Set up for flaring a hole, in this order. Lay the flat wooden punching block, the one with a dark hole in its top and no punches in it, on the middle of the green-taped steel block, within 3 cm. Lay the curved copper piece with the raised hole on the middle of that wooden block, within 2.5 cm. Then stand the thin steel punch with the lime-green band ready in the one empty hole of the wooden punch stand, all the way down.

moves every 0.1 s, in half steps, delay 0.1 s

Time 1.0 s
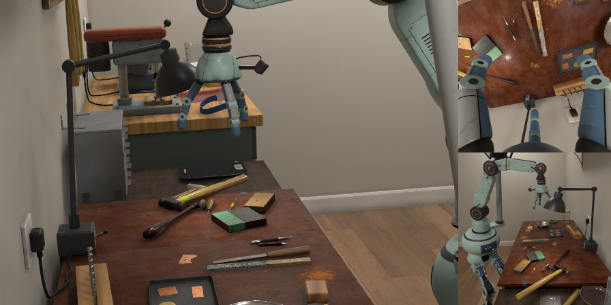C514 R492587635500600500439500421142t500418647i571541647m429541647e579517636

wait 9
R501502503t500501500i499500500m501500500
R503510514t500512500i490494500m510494500
R508518529500502500500
R514532549500504500500t500511499i491495499m509495499
R520544568500504500500t500507499i491495499m509495499
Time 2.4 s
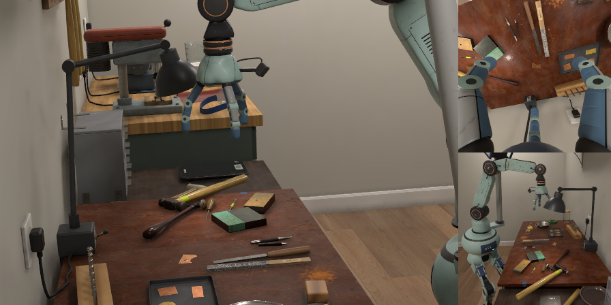C514 R494590640500600500438500421126t500429647i561535647m439535647e580516638

R521552580500504500500t500506500i490495500m510495500
R522554584500504500500t500505500i491495500m509495500
R523554585502506501500t500506500i495497500m505497500
R524556583502506501500t500507500i497498500m503498500
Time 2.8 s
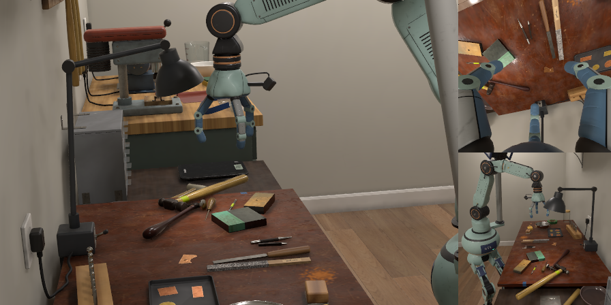C514 R498601658500600499436500424105t500437647i551530647m449530647e581517643

R525556586t500499500i495497500m505497500
R523554585502504501500t500507501i485491499m515491499
R523554585502506501500t500501500i499499500m501499500
R524556583500506500500t500503500i504502500m496502500
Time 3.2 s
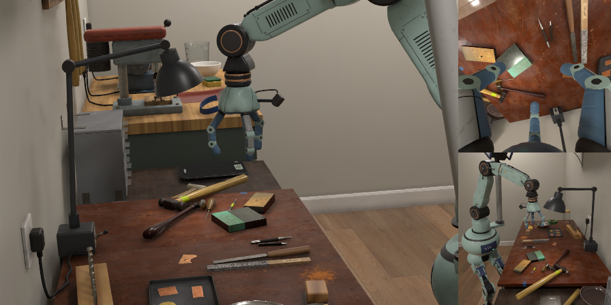C514 R504614677500600500433500426088t500442647i542525646m458525646e580519650

R523556585500504500500
R523556585503504499500
R523554585503506499500
R523554585502506501500
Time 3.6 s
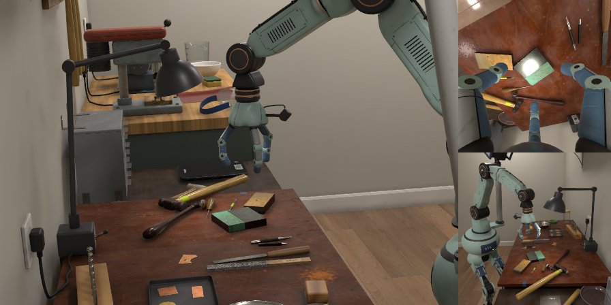C514 R509626695500600499430500428097t500443647i549528647m451528647e576525659

R523556585502504501500
R523558581502504501500
R521560576502506501500
R517560563
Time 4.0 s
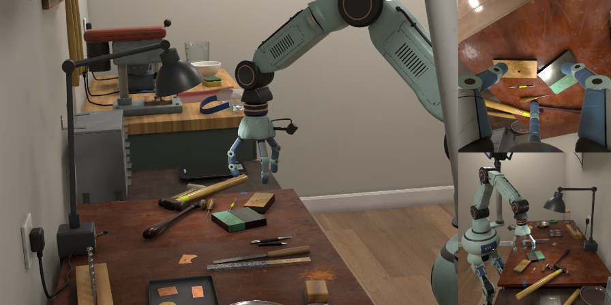C514 R514639714500600499427500431098t500443647i549528646m451528647e572533669

R512552539
R504538517
R500520504
hold
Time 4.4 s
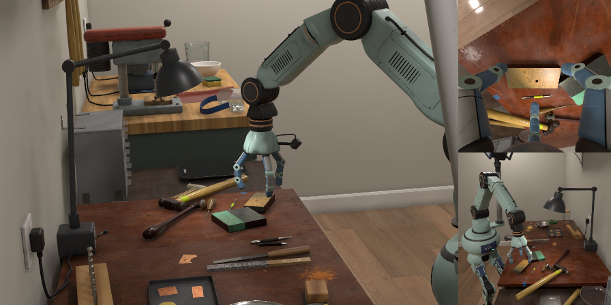C514 R516649722500600500427500432098t500443647i549528646m451528647e570538674

hold
R500500500
R500504500
R502518501
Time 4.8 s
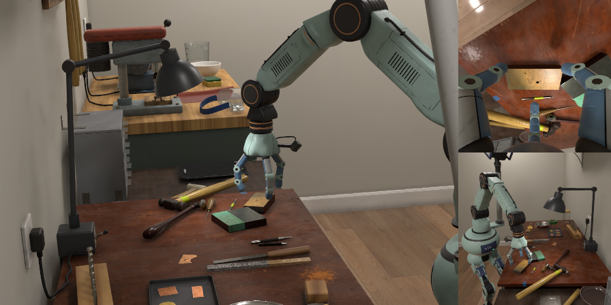C514 R516650722500600500427500432098t500443647i549528646m451528646e570538674

R502534501
R500540500
R500534500
R500520500
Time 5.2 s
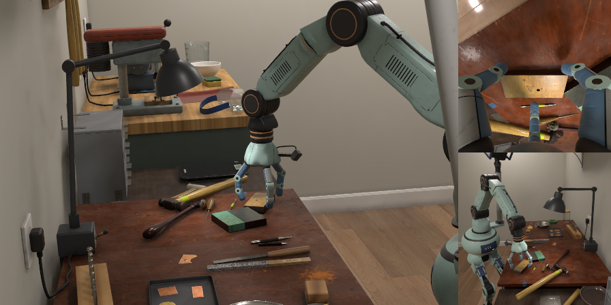C514 R516657722500600500427500432098t500443647i549528646m451528646e568542676

hold
hold
Rt500507500i495497500m505497500
Rt500513500i489494500m511494500
hold
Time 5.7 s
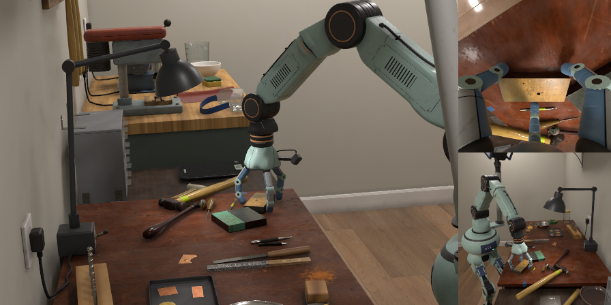C514 R516658722500600500427500432088t500449647i545526647m455526647e568542676

Rt500509498i490494496m510494496
Rt500505497i496498498m504498498
Rt500504500i495497500m505497500
Rt500506500i491496500m510494500
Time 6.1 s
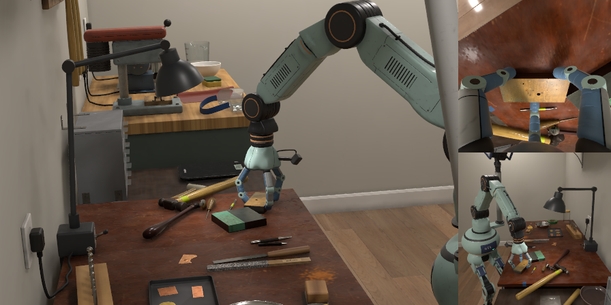C514 R516658722500600500427500432071t500457645i537521645m461523645e568542676

Rt500508500i488494499m513492499
R500496500m513492498
R500480500t500508498i490497498m515491496
R500462500i491499498m516491496
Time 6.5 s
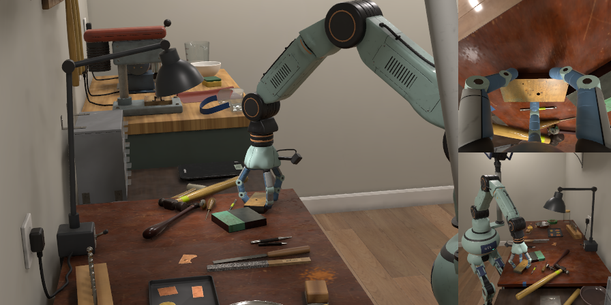C514 R516656722500600500427500432063t500461646i533516645m462522646e568541675

R503452499i491501498m515491496
R500454500i490501498
R500472500i490502498
R500492500m514491496
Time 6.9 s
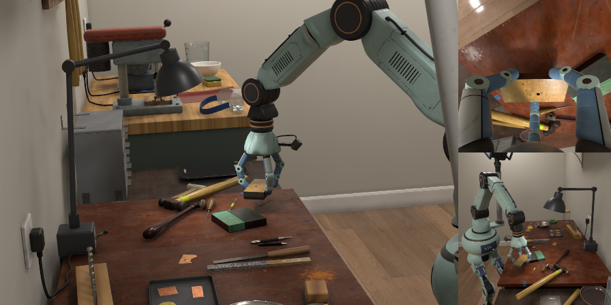C514 R517648722500600500427500432063t500462645i533516645m462522646e571537673

Ri490502498
hold
R499500497
R492498484500498500500i492496498m516492497
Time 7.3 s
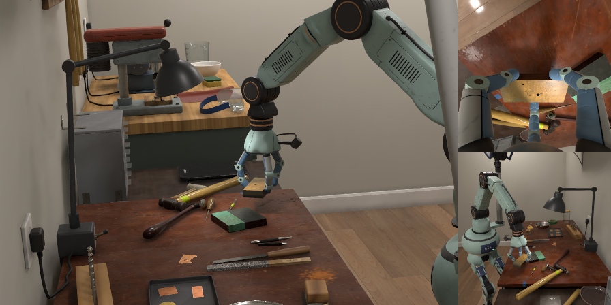C514 R516648721500600500427500432063t500462645i532517645m461522646e571537673

R482496465500494500500
R471496438500490500500
R462496418500486500500i492500498
R455494408500482500500t500506499i492502499m514490497
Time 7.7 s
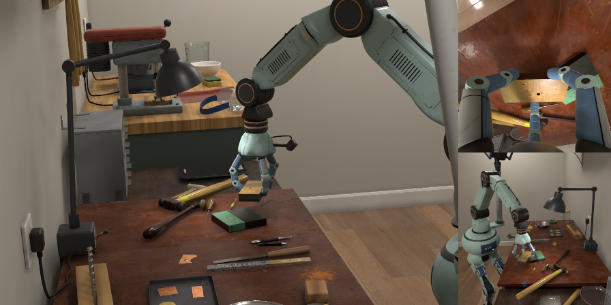C514 R511647709500600500432500427061t500462645i531514644m462522646e569534667

R457498409498482499500
R467514428498488499500
R477530452500492500500
R488534478
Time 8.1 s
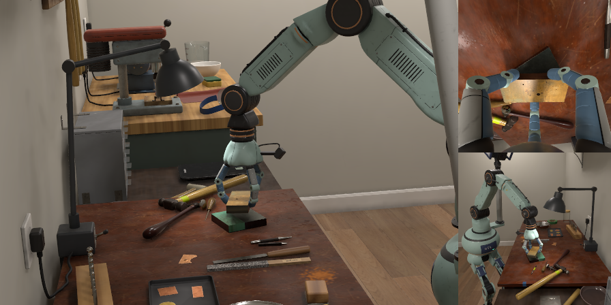C514 R503650693501600500440501420061t500463645i531515645m461522646e565535661

R496528494i492502498m514489496
R502516501
R502504501
Ri492503499m514489497
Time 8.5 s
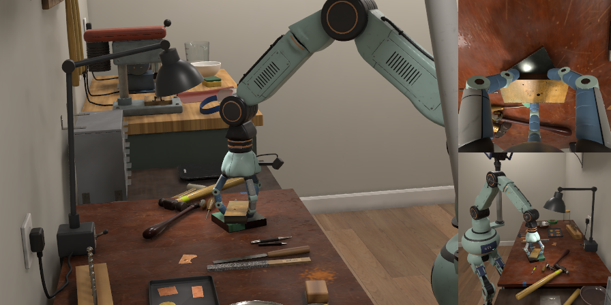C514 R503653692500600500440500420061t500463645i530515644m461522646e564536662

hold
Rt500504499i495501499m511492498
Rt500501500i498500500m504497500
Rt500499501i501500501m499500501
Rt500497501i503501502m497501501
Rt500495501i504503502m496502500
Rt500485501i512509502m492505500
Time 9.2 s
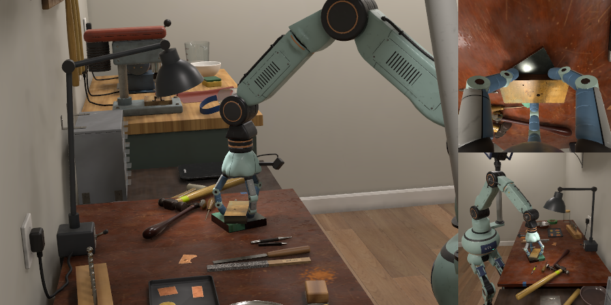C514 R503654692500600500440500420067t500460646i533516646m458523647e564536662

Rt500486501i512509501m494504500
R500500500t500490500i510508500m497503500
hold
Ri503503500
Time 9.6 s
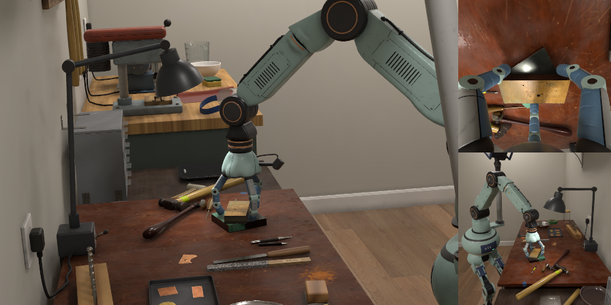C514 R503654692500600500440500420090t500447647i545525647m453527647e563536662

R500498500i502502500
R498484499
R496468494t500506500i495497500m505497500
R485460474500494500500t500512497i490494497m510494498
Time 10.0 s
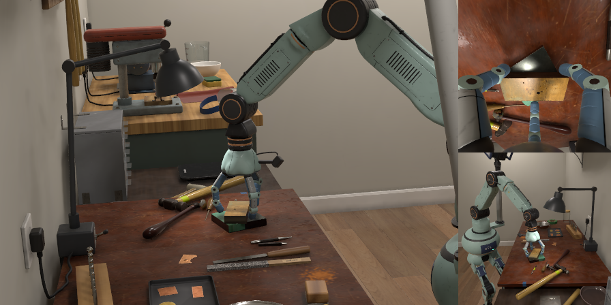C514 R502650692500600500440500420090t500448647i546526647m454527647e565535661

R470462451500488500500t500512496m510494497
R457476431500484500500t500511492i490494491m510494493
R450494417498482499500t500511490i488493488m513493488
R447502413498482499500t500512490i490494489m511494489
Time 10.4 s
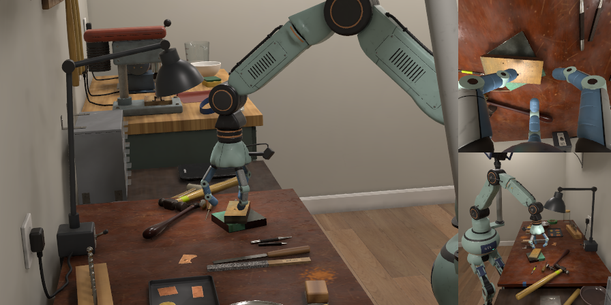C514 R494645677500600500450500414058t500463639i531518639m468519640e562534654

R444502414500480500500t500507497i499500501m501499501
R446502415499480502500t500501501i499499502m501499502
R447504413497480501500t500497502i498499498m502499498
R447504413499480502500t500497498i498499495m502499495
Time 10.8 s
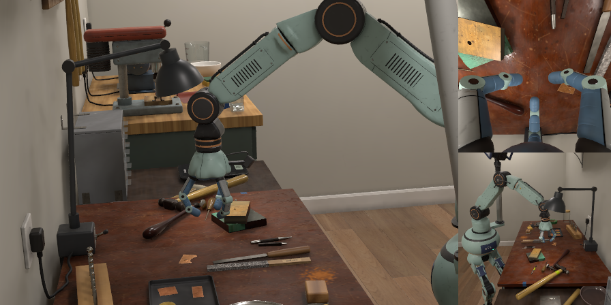C514 R482645658500600500463500407047t500469636i527516636m472516637e556538647

R448510416500480500500t500502496
R456528428500484500500t500504497i499500499m501499498
R465542443499488502500t500501500i495497499m505497498
R479544466t500501500i498499500m502499500
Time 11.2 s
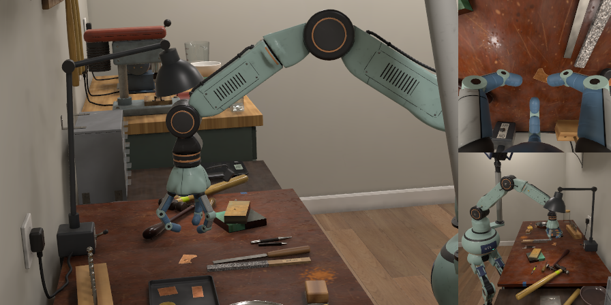C514 R472651642500600501475501403042t500471633i525515633m475514632e548546639

R492538488t500499500i498499499m502499499
R498520499t500505498i496497498m505497498
Rt500501499i501501500m499501500
R500500500t500501500i502501501m498501501
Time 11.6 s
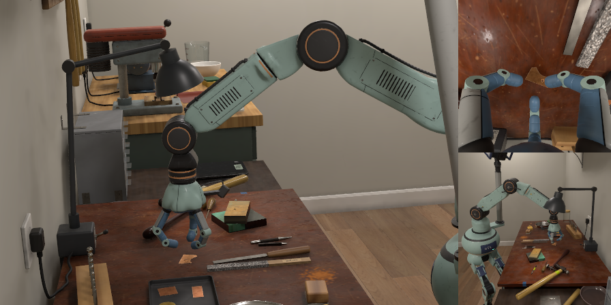C514 R471656640500600500476500403035t500473632i522512631m479512631e546548639

hold
R500502500
R500516500
R501530498500498500500
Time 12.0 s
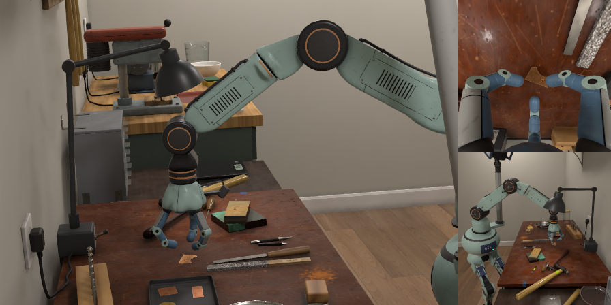C514 R471658640500600500476500403040t500472633i524514633m476514633e546549639

R500532500
R500528500
R500518500
hold
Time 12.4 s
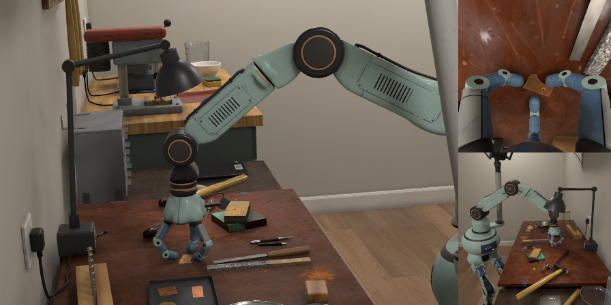C514 R471663640500600500477500403040t500472633i524514632m476514632e544552639

hold
R500506500
R500508500
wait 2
R500506500t500499501
R500504500t500505501i496498501m504498501
hold
R500504500t500505500
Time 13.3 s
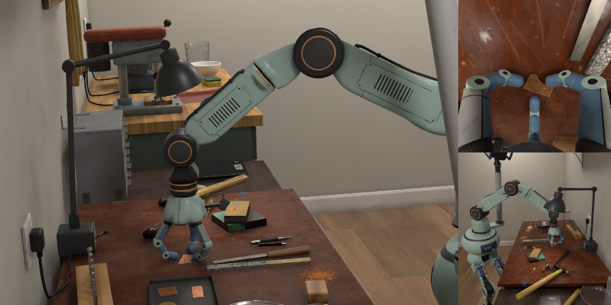C514 R471663640500600500477500403035t500475633i522513632m478513633e544552639

Rt500503500i496498500m504497500
Rt500502500i496498500m504497500
Rt500503500i496498500m504497500
Rt500503500i496498500m504498500
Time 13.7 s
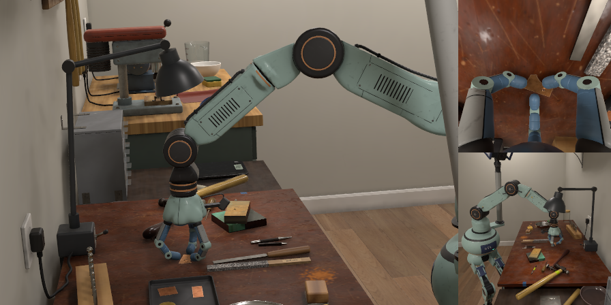C514 R471663640500600500477500403026t500478632i518511632m482510632e544552639

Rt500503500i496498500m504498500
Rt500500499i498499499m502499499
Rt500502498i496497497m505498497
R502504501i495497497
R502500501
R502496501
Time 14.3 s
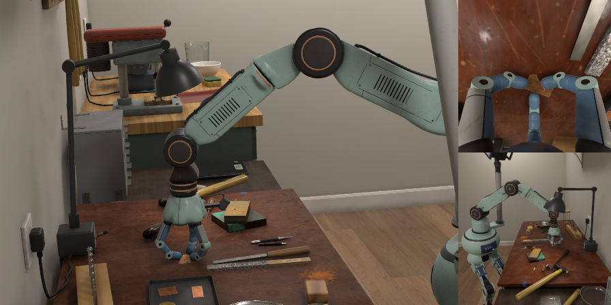C514 R471663640500600500477500403025t500479632i518510632m482509632e544552639

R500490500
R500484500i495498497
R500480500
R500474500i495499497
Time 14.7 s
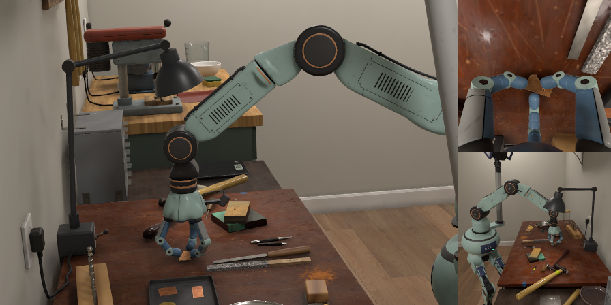C514 R471660640500600500477500403025t500479632i518509632m482509633e545550639

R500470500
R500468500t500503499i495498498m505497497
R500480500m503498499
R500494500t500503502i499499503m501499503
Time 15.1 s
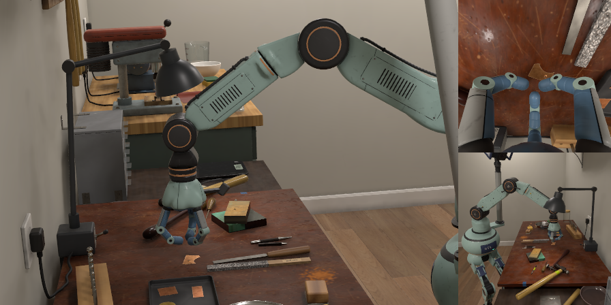C514 R471654640500600500477500403015t500482631i512508630m488507630e547547639

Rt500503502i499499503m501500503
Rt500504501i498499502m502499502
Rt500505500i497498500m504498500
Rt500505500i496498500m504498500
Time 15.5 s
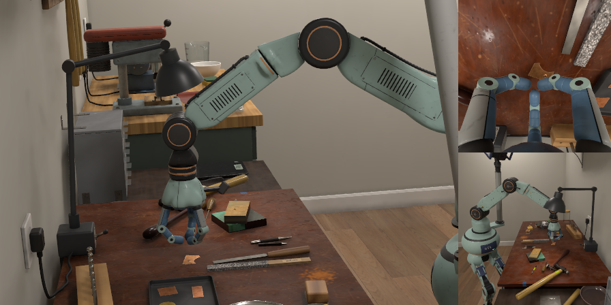C514 R471654640500600500477500403010t500486632i511506632m490506632e547547639

Rt500504500i496498500m504498500
Rt500504500i496498500m504498500
Rt500495500i505503500m495503500
R500510500t500482500i516509500m484509500
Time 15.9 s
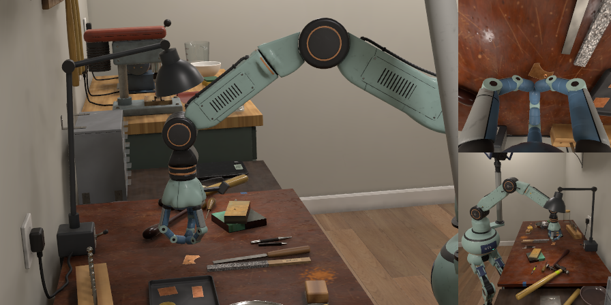C514 R471654640500600500477500403003t500490632i508505633m493504633e547547639

R500520500t500481500i517509500m483510500
R500516500
R498506499
Rt500499500
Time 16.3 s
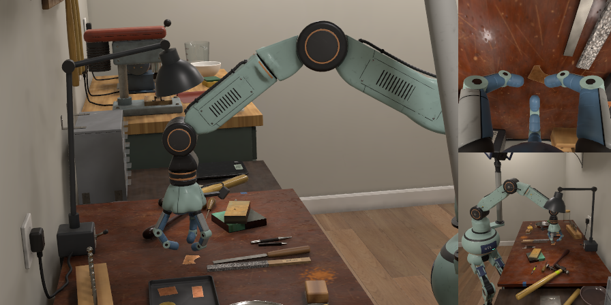C514 R471657640500600500477500403040t500471632i524513633m476514633e546549639

R500500500
hold
hold
R506512496500494500500
R512524492500490500500
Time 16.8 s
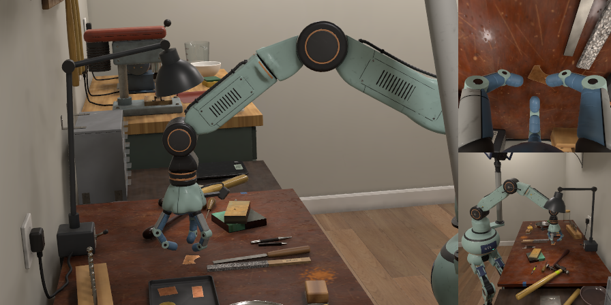C514 R472658640500600500478500402041t500471633i525514633m476514633e546549639

R510530496
R503530499500498500500
R500520500
hold
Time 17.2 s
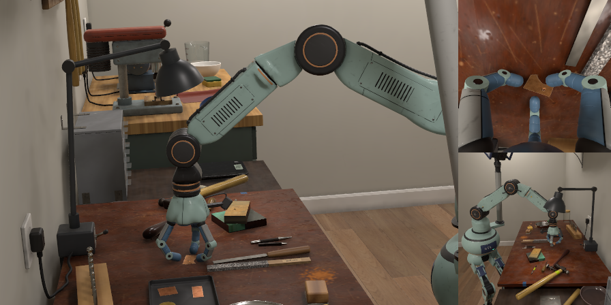C514 R473663639500600500481500402040t500472632i525514632m476514632e545551639

Ri500501501
Rm499500501
hold
R500504500
R500502500t500505501i496498501m503498501
hold
Rt500505500i496498500m504497500
Rt500503500i496498500m504497500
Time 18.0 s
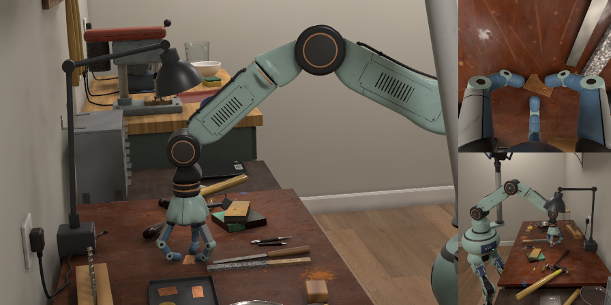C514 R473663639500600500481500402034t500476633i522512633m478513633e545551639

Rt500503500i496498500m504497500
Ri496498500m504498500
Rt500503500i496498500m504498500
Rt500503500i496498500m504498500
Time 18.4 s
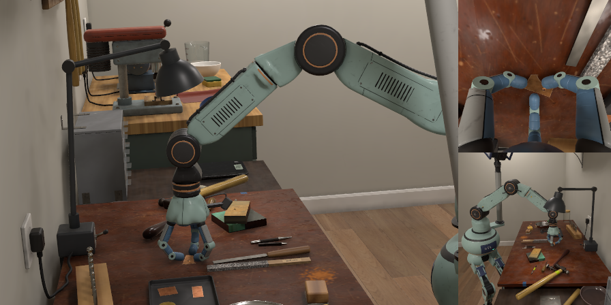C514 R473663639500600500481500402025t500479633i518510633m482510633e545551639

Rt500501500i500501500m500501500
Rt500501499i497499498m503499498
Rt500503497i494497496m506497496
Rt500502498
hold
R500500500
R502496501
R500490500
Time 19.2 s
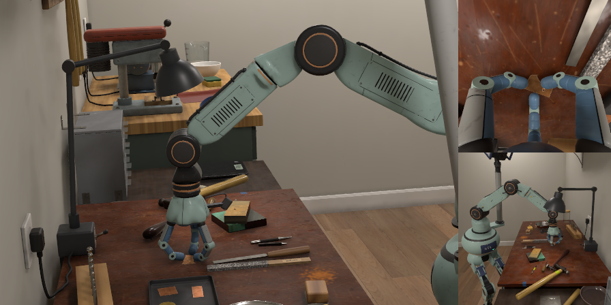C514 R473663639500600500481500402025t500479632i518510632m482509632e545550639

R500484500
R500480500
R500474500
R500468500
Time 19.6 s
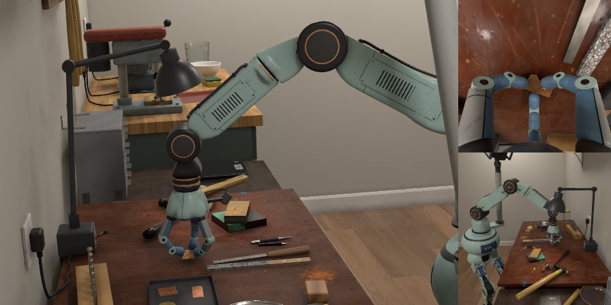C514 R473658639500600500481500402025t500479632i518510632m482509632e546548638

R500468500
R501480498
hold
R500500500
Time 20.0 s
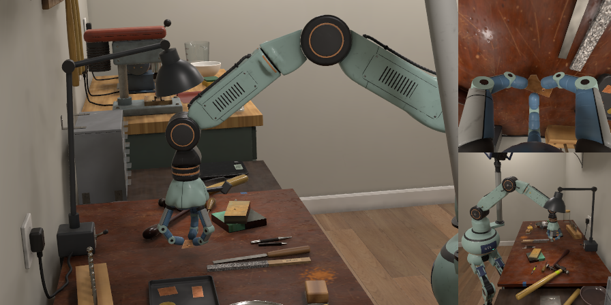C514 R473654639500600500481500402025t500479632i518510632m482509632e548546638

hold
R501498503
R507492514500508500500
R515486528500516500500
R527478550500528500500
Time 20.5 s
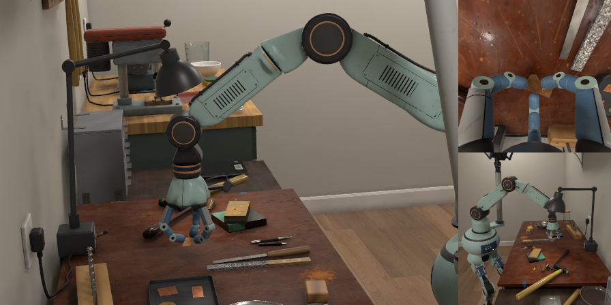C514 R475652642500600500475500403025t500479632i518510632m482509632e549544640

R537472567500538500500
R544478578498544499500
R547486586499546497500
R549492591501548498500
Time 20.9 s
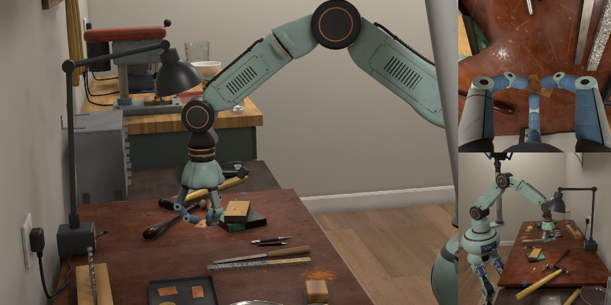C514 R484648659500600499446500416025t500479632i518510632m482509632e556538647

R549496591501550498500
R550498590500548500500
R550500590500548500500
R547502586501548498500
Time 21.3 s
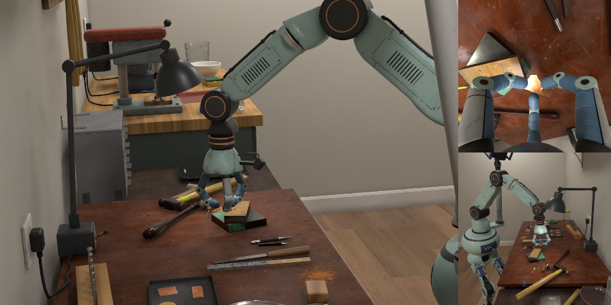C514 R495647679500600499419499442025t500479632i518510632m482509632e562534656

R541504579501544498500
R530514558503530499500
R518524535503516499500
R508528516
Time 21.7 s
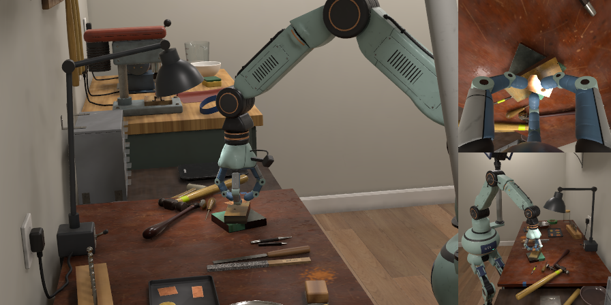C514 R501650693500600500407500463025t500479632i518510632m482509632e564535661

R502524505500502500500
R502514501
hold
Rm506499497
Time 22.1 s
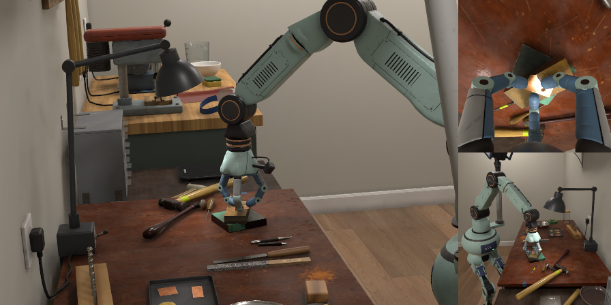C514 R502653693500600500407500464025t500479632i518510632m482509632e563537662

hold
Rt500502499i496498498m505499498
Rt500501499i499499499m502500499
Rt500499500i501501500m499500500
Rt500496500i503502500m497502500
Rt500494501i505503500m495503500
Ri506504501m494504501
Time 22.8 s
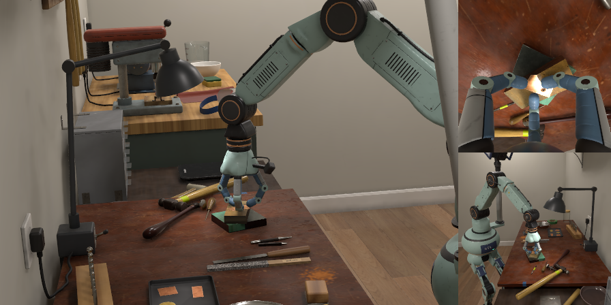C514 R502653693500600500407500464028t500477632i519510632m481510632e563537662

Rt500496501i505504501m494504501
Ri503502501m497503501
Rt500498500
Rt500500499
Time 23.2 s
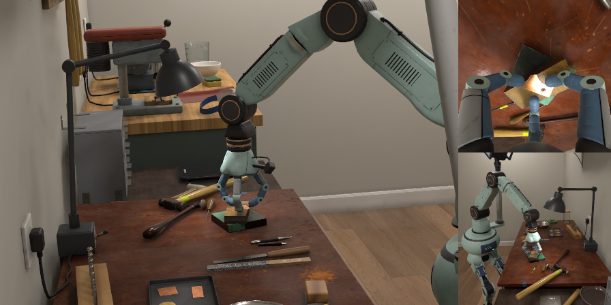C514 R502653693500600500407500464039t500472633i523513632m476513632e563537662

R500500500
R502486501t500501500
R510470506t500505500i496498500m504498500
R537468526500506500500
R561476547500514500500i495497500m505497500
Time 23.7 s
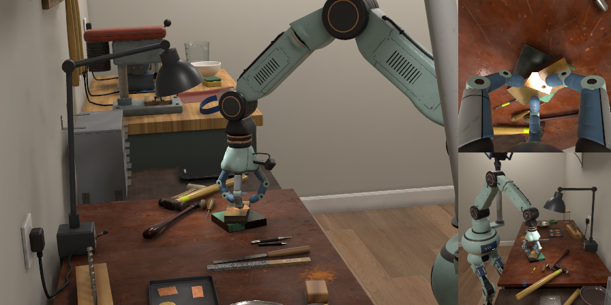C514 R504649694500600500407500465036t500475632i523513633m477513633e567533662

R578486558500516500500t500503500i495497500m504497500
R583494562500516500500m504497500
R586498565500518500500t500503501i497498500
R579498567501522498500t500500501i499500500m501500500
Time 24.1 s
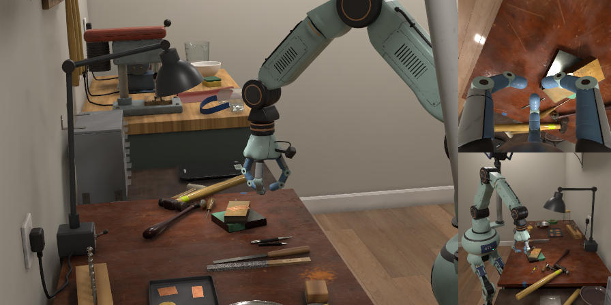C514 R521646708499600500403499476025t500479632i517510633m482510633e576529666

R546498568501530498500t500501499i496498498m503498498
R500498563501536498500t500502500i499500500m501500500
R448498537501532498500t500502499i497498499m503499499
R409498510500524500500t500504499i496497498m505498498
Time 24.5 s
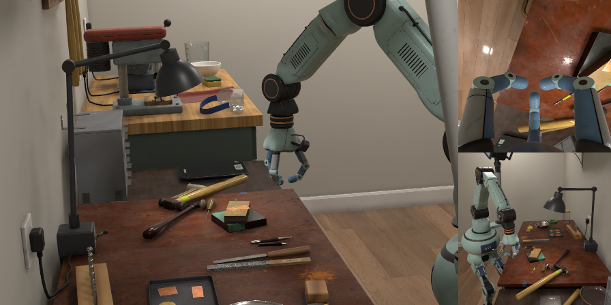C514 R527646721500600500400500500020t500481632i515509632m484509632e575533672

R395502494500520500500t500501500i501500500m499500500
R394506489500520500500m498501501
R405522489502516501500t500499501
R419536491501512503500
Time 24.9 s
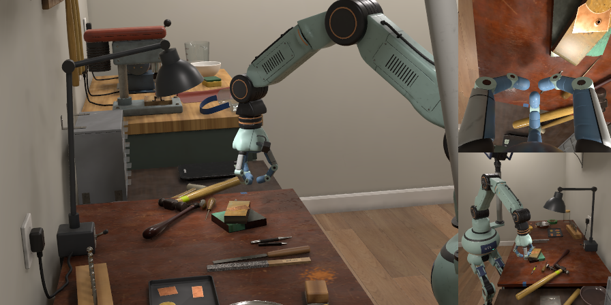C514 R504647720501600500401501515019t500482632i515508632m485509632e563545674

R450542495
R481540499
R497524501
R500508500500500500500
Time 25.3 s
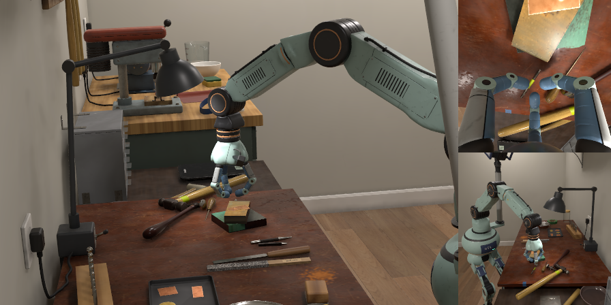C514 R495655719500600500402500519020t500482633i516509632m484509632e558552675

hold
hold
R493506501500502500500
R486516503
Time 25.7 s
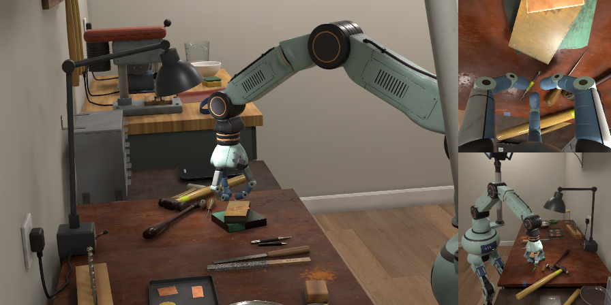C514 R495656719500600500402500520020t500482633i516509632m484509632e558553675

R488528504
R495536502
R497532501
R500524500
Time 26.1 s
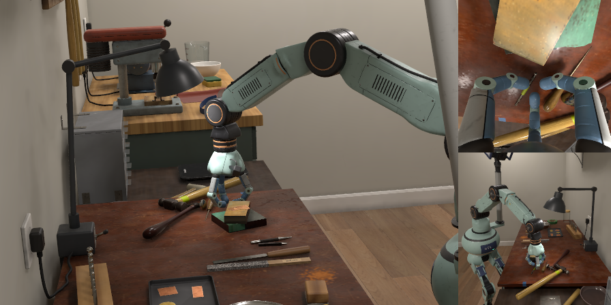C514 R493662720501600500402501520020t500482633i516509632m484509632e555559676

R500512500
hold
Rt500499501i501501501
hold
Rm499500501
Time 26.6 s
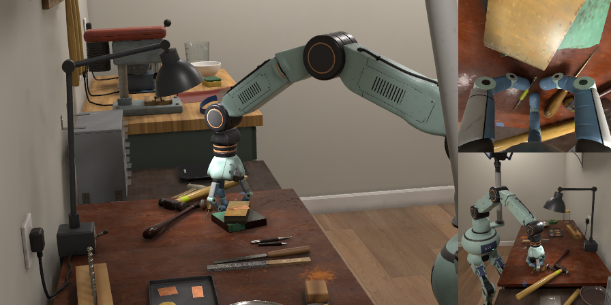C514 R493663720500600500402500520020t500482632i516509632m484509632e555559676

R500504500m499500502
R500502500t500504501i497499501m503498501
Ri496498501
Rt500504500m504498500
Rt500504500i496497500m504498500
Rt500504500i496498500m504498500
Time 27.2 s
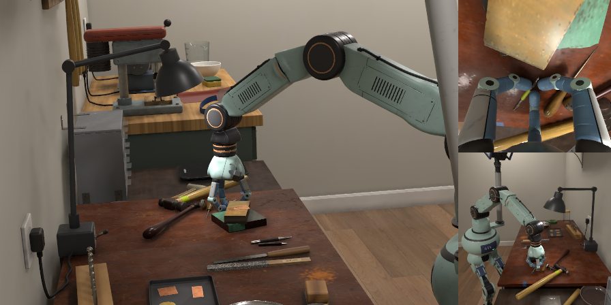C514 R493663720500600500402500520011t500487632i512507632m488507632e555559676

Rt500504500i496498500m504498500
Rt500499500i496498500m504498500
Rt500498500i496497500m504497500
Ri496497500m504497500
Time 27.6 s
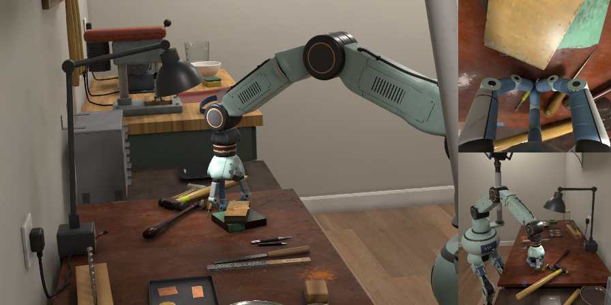C514 R493663720500600500402500520005t500487632i508505632m492505632e555559676

R503502499i496497500m504497500
Rt500501499i499499499m501499499
Rt500504498i497498497m503498497
Ri496497496m504498496
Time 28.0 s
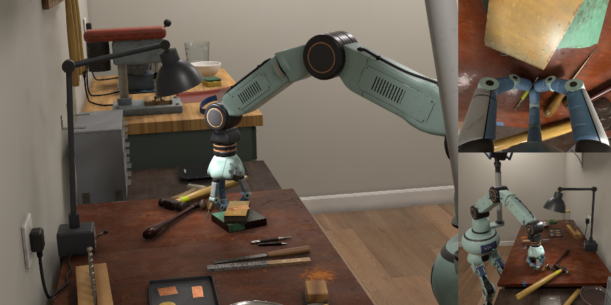C514 R493663720500600500402500520004t500487632i507504633m493504633e555559676

R500500500t500504498
R500496500
R500490500
R502484501
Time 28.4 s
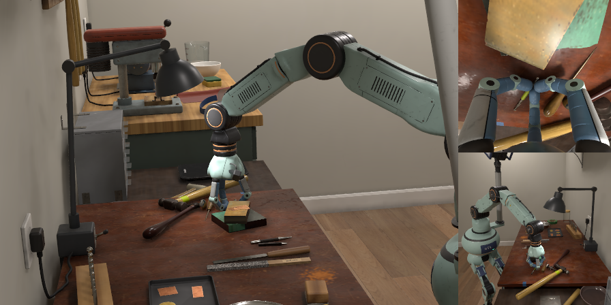C514 R493662720500600500402500520003t500487632i507504632m493504632e556558676

R502478501
R500474500
R500470500
R501468498
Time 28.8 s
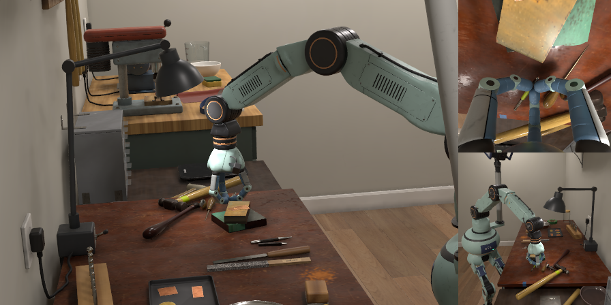C514 R493657720500600500402500520003t500487632i507504632m493504632e557555675

R500480500
hold
R500500500
hold
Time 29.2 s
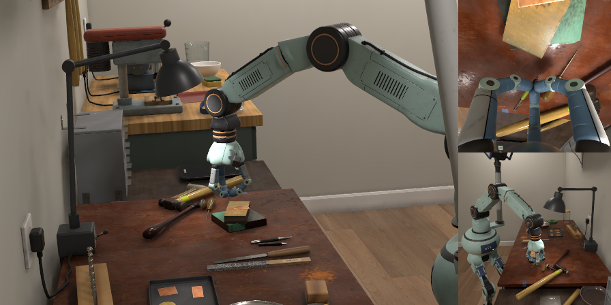C514 R493654720500600500402500520003t500487632i507504632m493504632e557554675

R502498496
R511496485499500497500
R523490470495502496500
R539484451495510491500
R553480433494518489500
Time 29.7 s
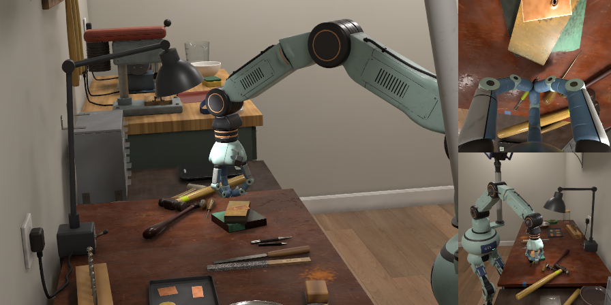C514 R497652715503600498402503522003t500487632i507504632m493504632e560548672

R560476421493526486500
R559472414493532486500
R542470407496540488500
R521468401500548489500
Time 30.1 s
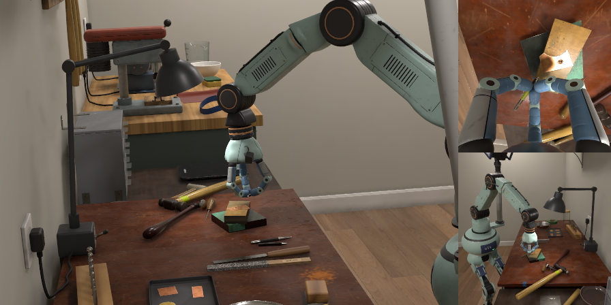C514 R510647697510599492410513542003t500487632i507504632m493504632e566535664

R487468404503556493500
R456468413506558500500
R429472426513550516500
R415476439518538529500
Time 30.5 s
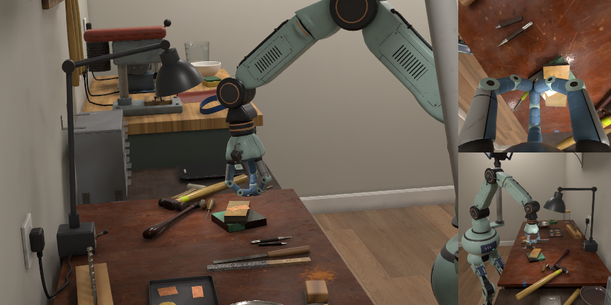C514 R504640677508599493434510575003t500487632i507504632m493504632e567529654

R409480448517532542500
R404482454514530549500
R404482454509530558500
R408482451500526563500
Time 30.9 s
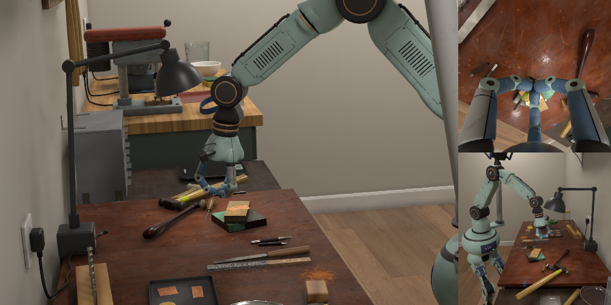C514 R483636666476597507457483588003t500487632i507504632m493504632e569525647

R414480445490520567500
R421482444483514567500
R441484454486506550500
R461486463487500531500
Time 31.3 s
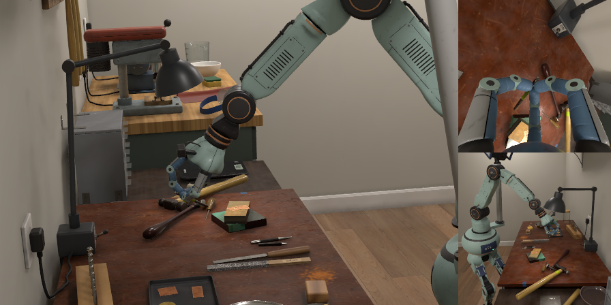C514 R464631655436577506480476595003t500487632i507504632m493504632e569525644

R472488463488496523500
R474490463489494521500
R471490456486494524500
R465484434476490533500
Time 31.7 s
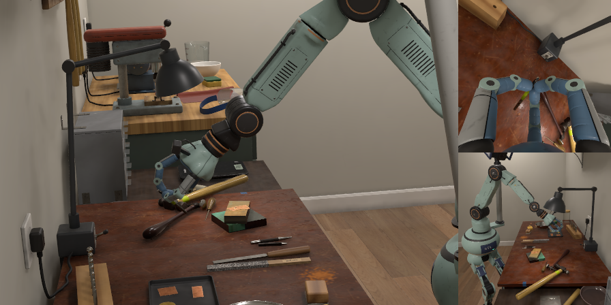C514 R457628646423564498482481597003t500487632i507504632m493504632e566526643

R457482415466486540500
R448488412464482541500
R435498415468478541500
R424506421473474545500
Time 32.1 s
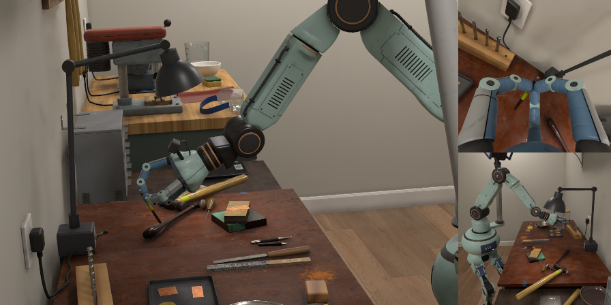C514 R446624627410537476474499596003t500487632i507504632m493504632e556536641

R423512430481472546500
R424514437489476539500
R430514445494484530500
R448510459498492521500
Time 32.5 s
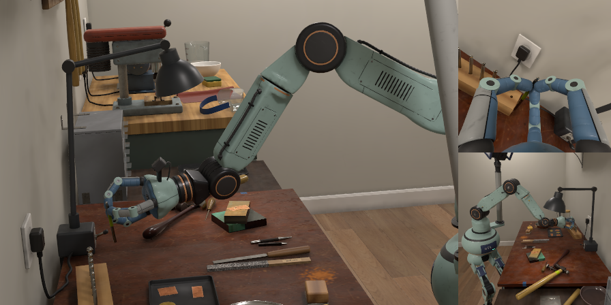C514 R430626611410507456456501590003t500488632i507504632m493504632e541557639

R467506476499496513500
R484502491
hold
hold
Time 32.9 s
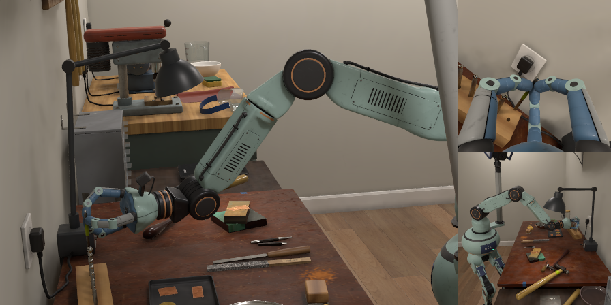C514 R424626606411499453453498589003t500487632i507504633m493504632e538563637

R501512503502500501500
R501522503
R501524503
R501522503
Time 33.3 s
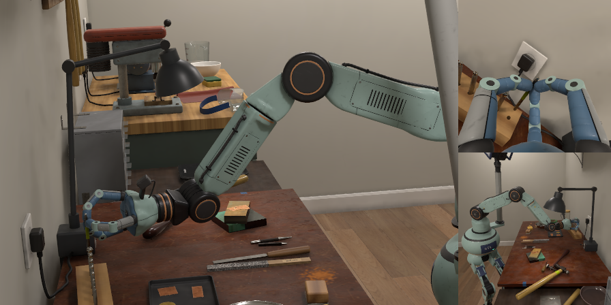C514 R424630606412499453453497588003t500487632i507504633m493504632e538565638

R501514503
hold
R500500500
hold
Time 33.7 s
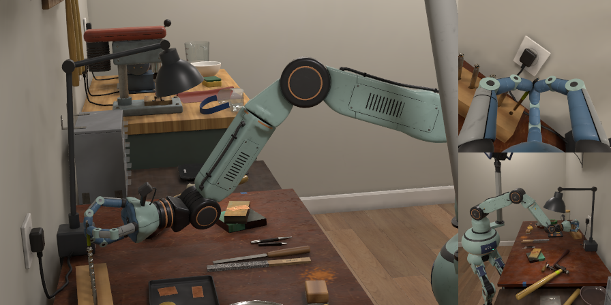C514 R424632606411499453454497589003t500487632i507504633m493504632e537567638

hold
R501506498
R501512498
R501514498
R500512500
R500510500
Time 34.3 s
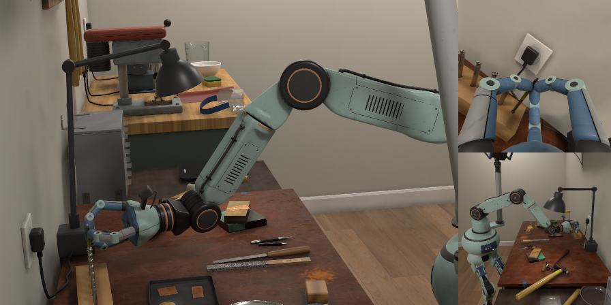C514 R424634606411499453454497588003t500487632i507504633m493504632e536569637

R500510500
R500512500
R500512500
R500508500
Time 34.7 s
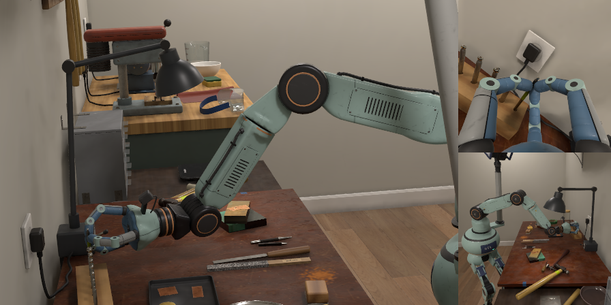C514 R424637606411499453453497588003t500487632i507504633m493504632e536571637

hold
hold
hold
R500510500
R500522500
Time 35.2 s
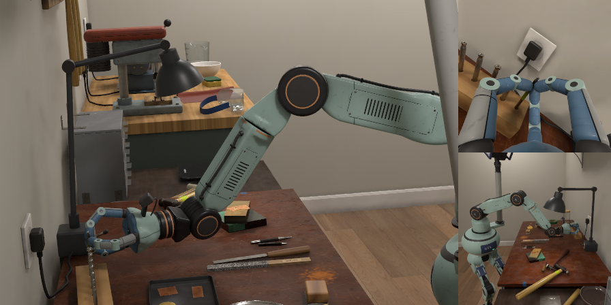C514 R424638606411499453454497589003t500487632i507504633m493504632e535571637

R500526500
R500524500
R500514500
hold
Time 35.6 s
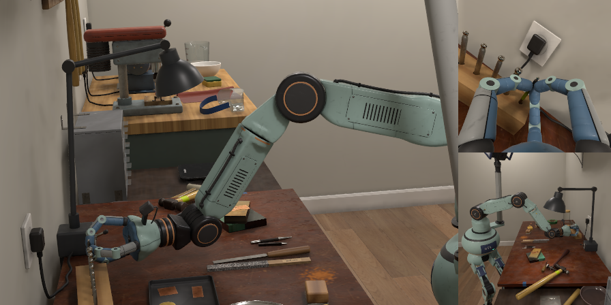C514 R424643606411499453453497588003t500487632i507504633m493504632e534575637

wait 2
Rt500501499i499499498m501499498
Rt500498500i504502499m496502499
Rt500496501i508504500m493504500
Rt500496501i508504501m492504501
hold
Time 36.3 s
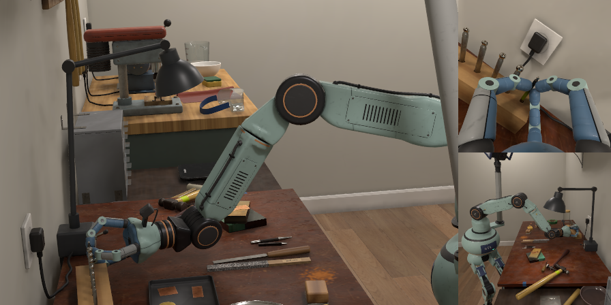C514 R424643606411499454454497589011t500485632i511507632m489507632e534575637

Rm496502501
Ri501500500
R502500501
R512494507m498500500
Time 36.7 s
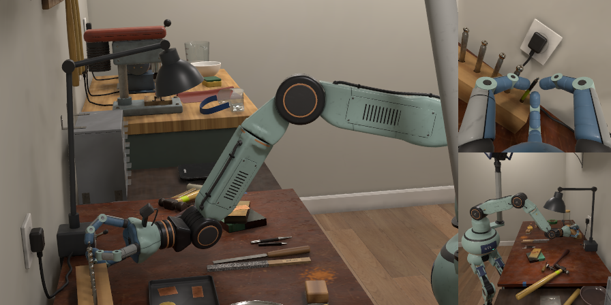C514 R424643606411499453454497589018t500483633i515509633m485509633e534575637

R523484512
R532472517m500499500
R539464520t500494500i505503500m496502500
R545452523t500484501i514508501m488507501
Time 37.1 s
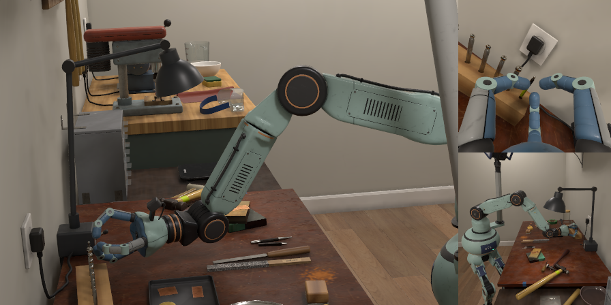C514 R430639609411499454454497589019t500483633i515509633m484509633e537567640

R544444524
R537452520
R525468512m496503500
R510482506
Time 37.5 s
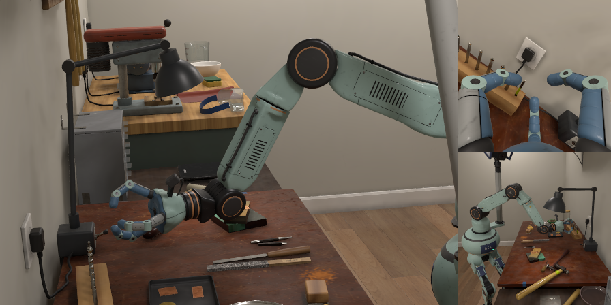C514 R439628614411499454454497589048t500467634i528516634m473515634e543555643

hold
hold
hold
hold
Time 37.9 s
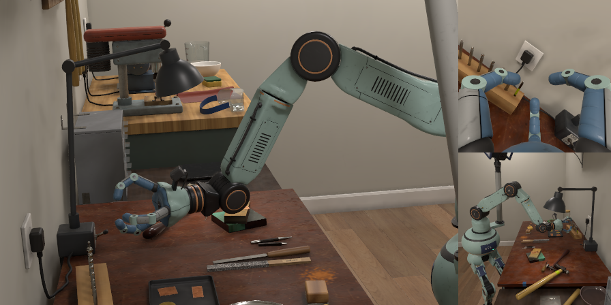C514 R440627614411499454454497589050t500467634i529516634m472517634e543554643

hold
hold
hold
hold
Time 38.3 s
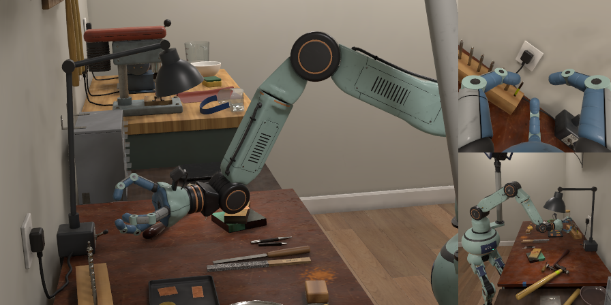C514 R440627614411499454454497589050t500467634i529516634m472517634e543554643

hold
hold
hold
hold
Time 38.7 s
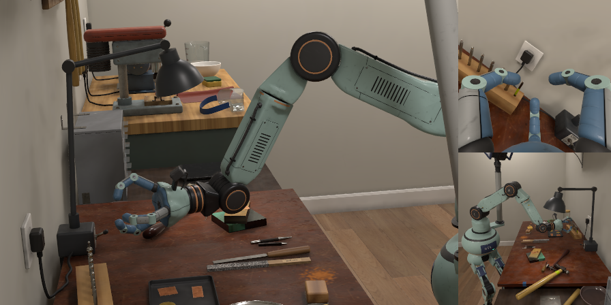C514 R440627614411499454454497589050t500467634i529516634m472517634e543554643

done
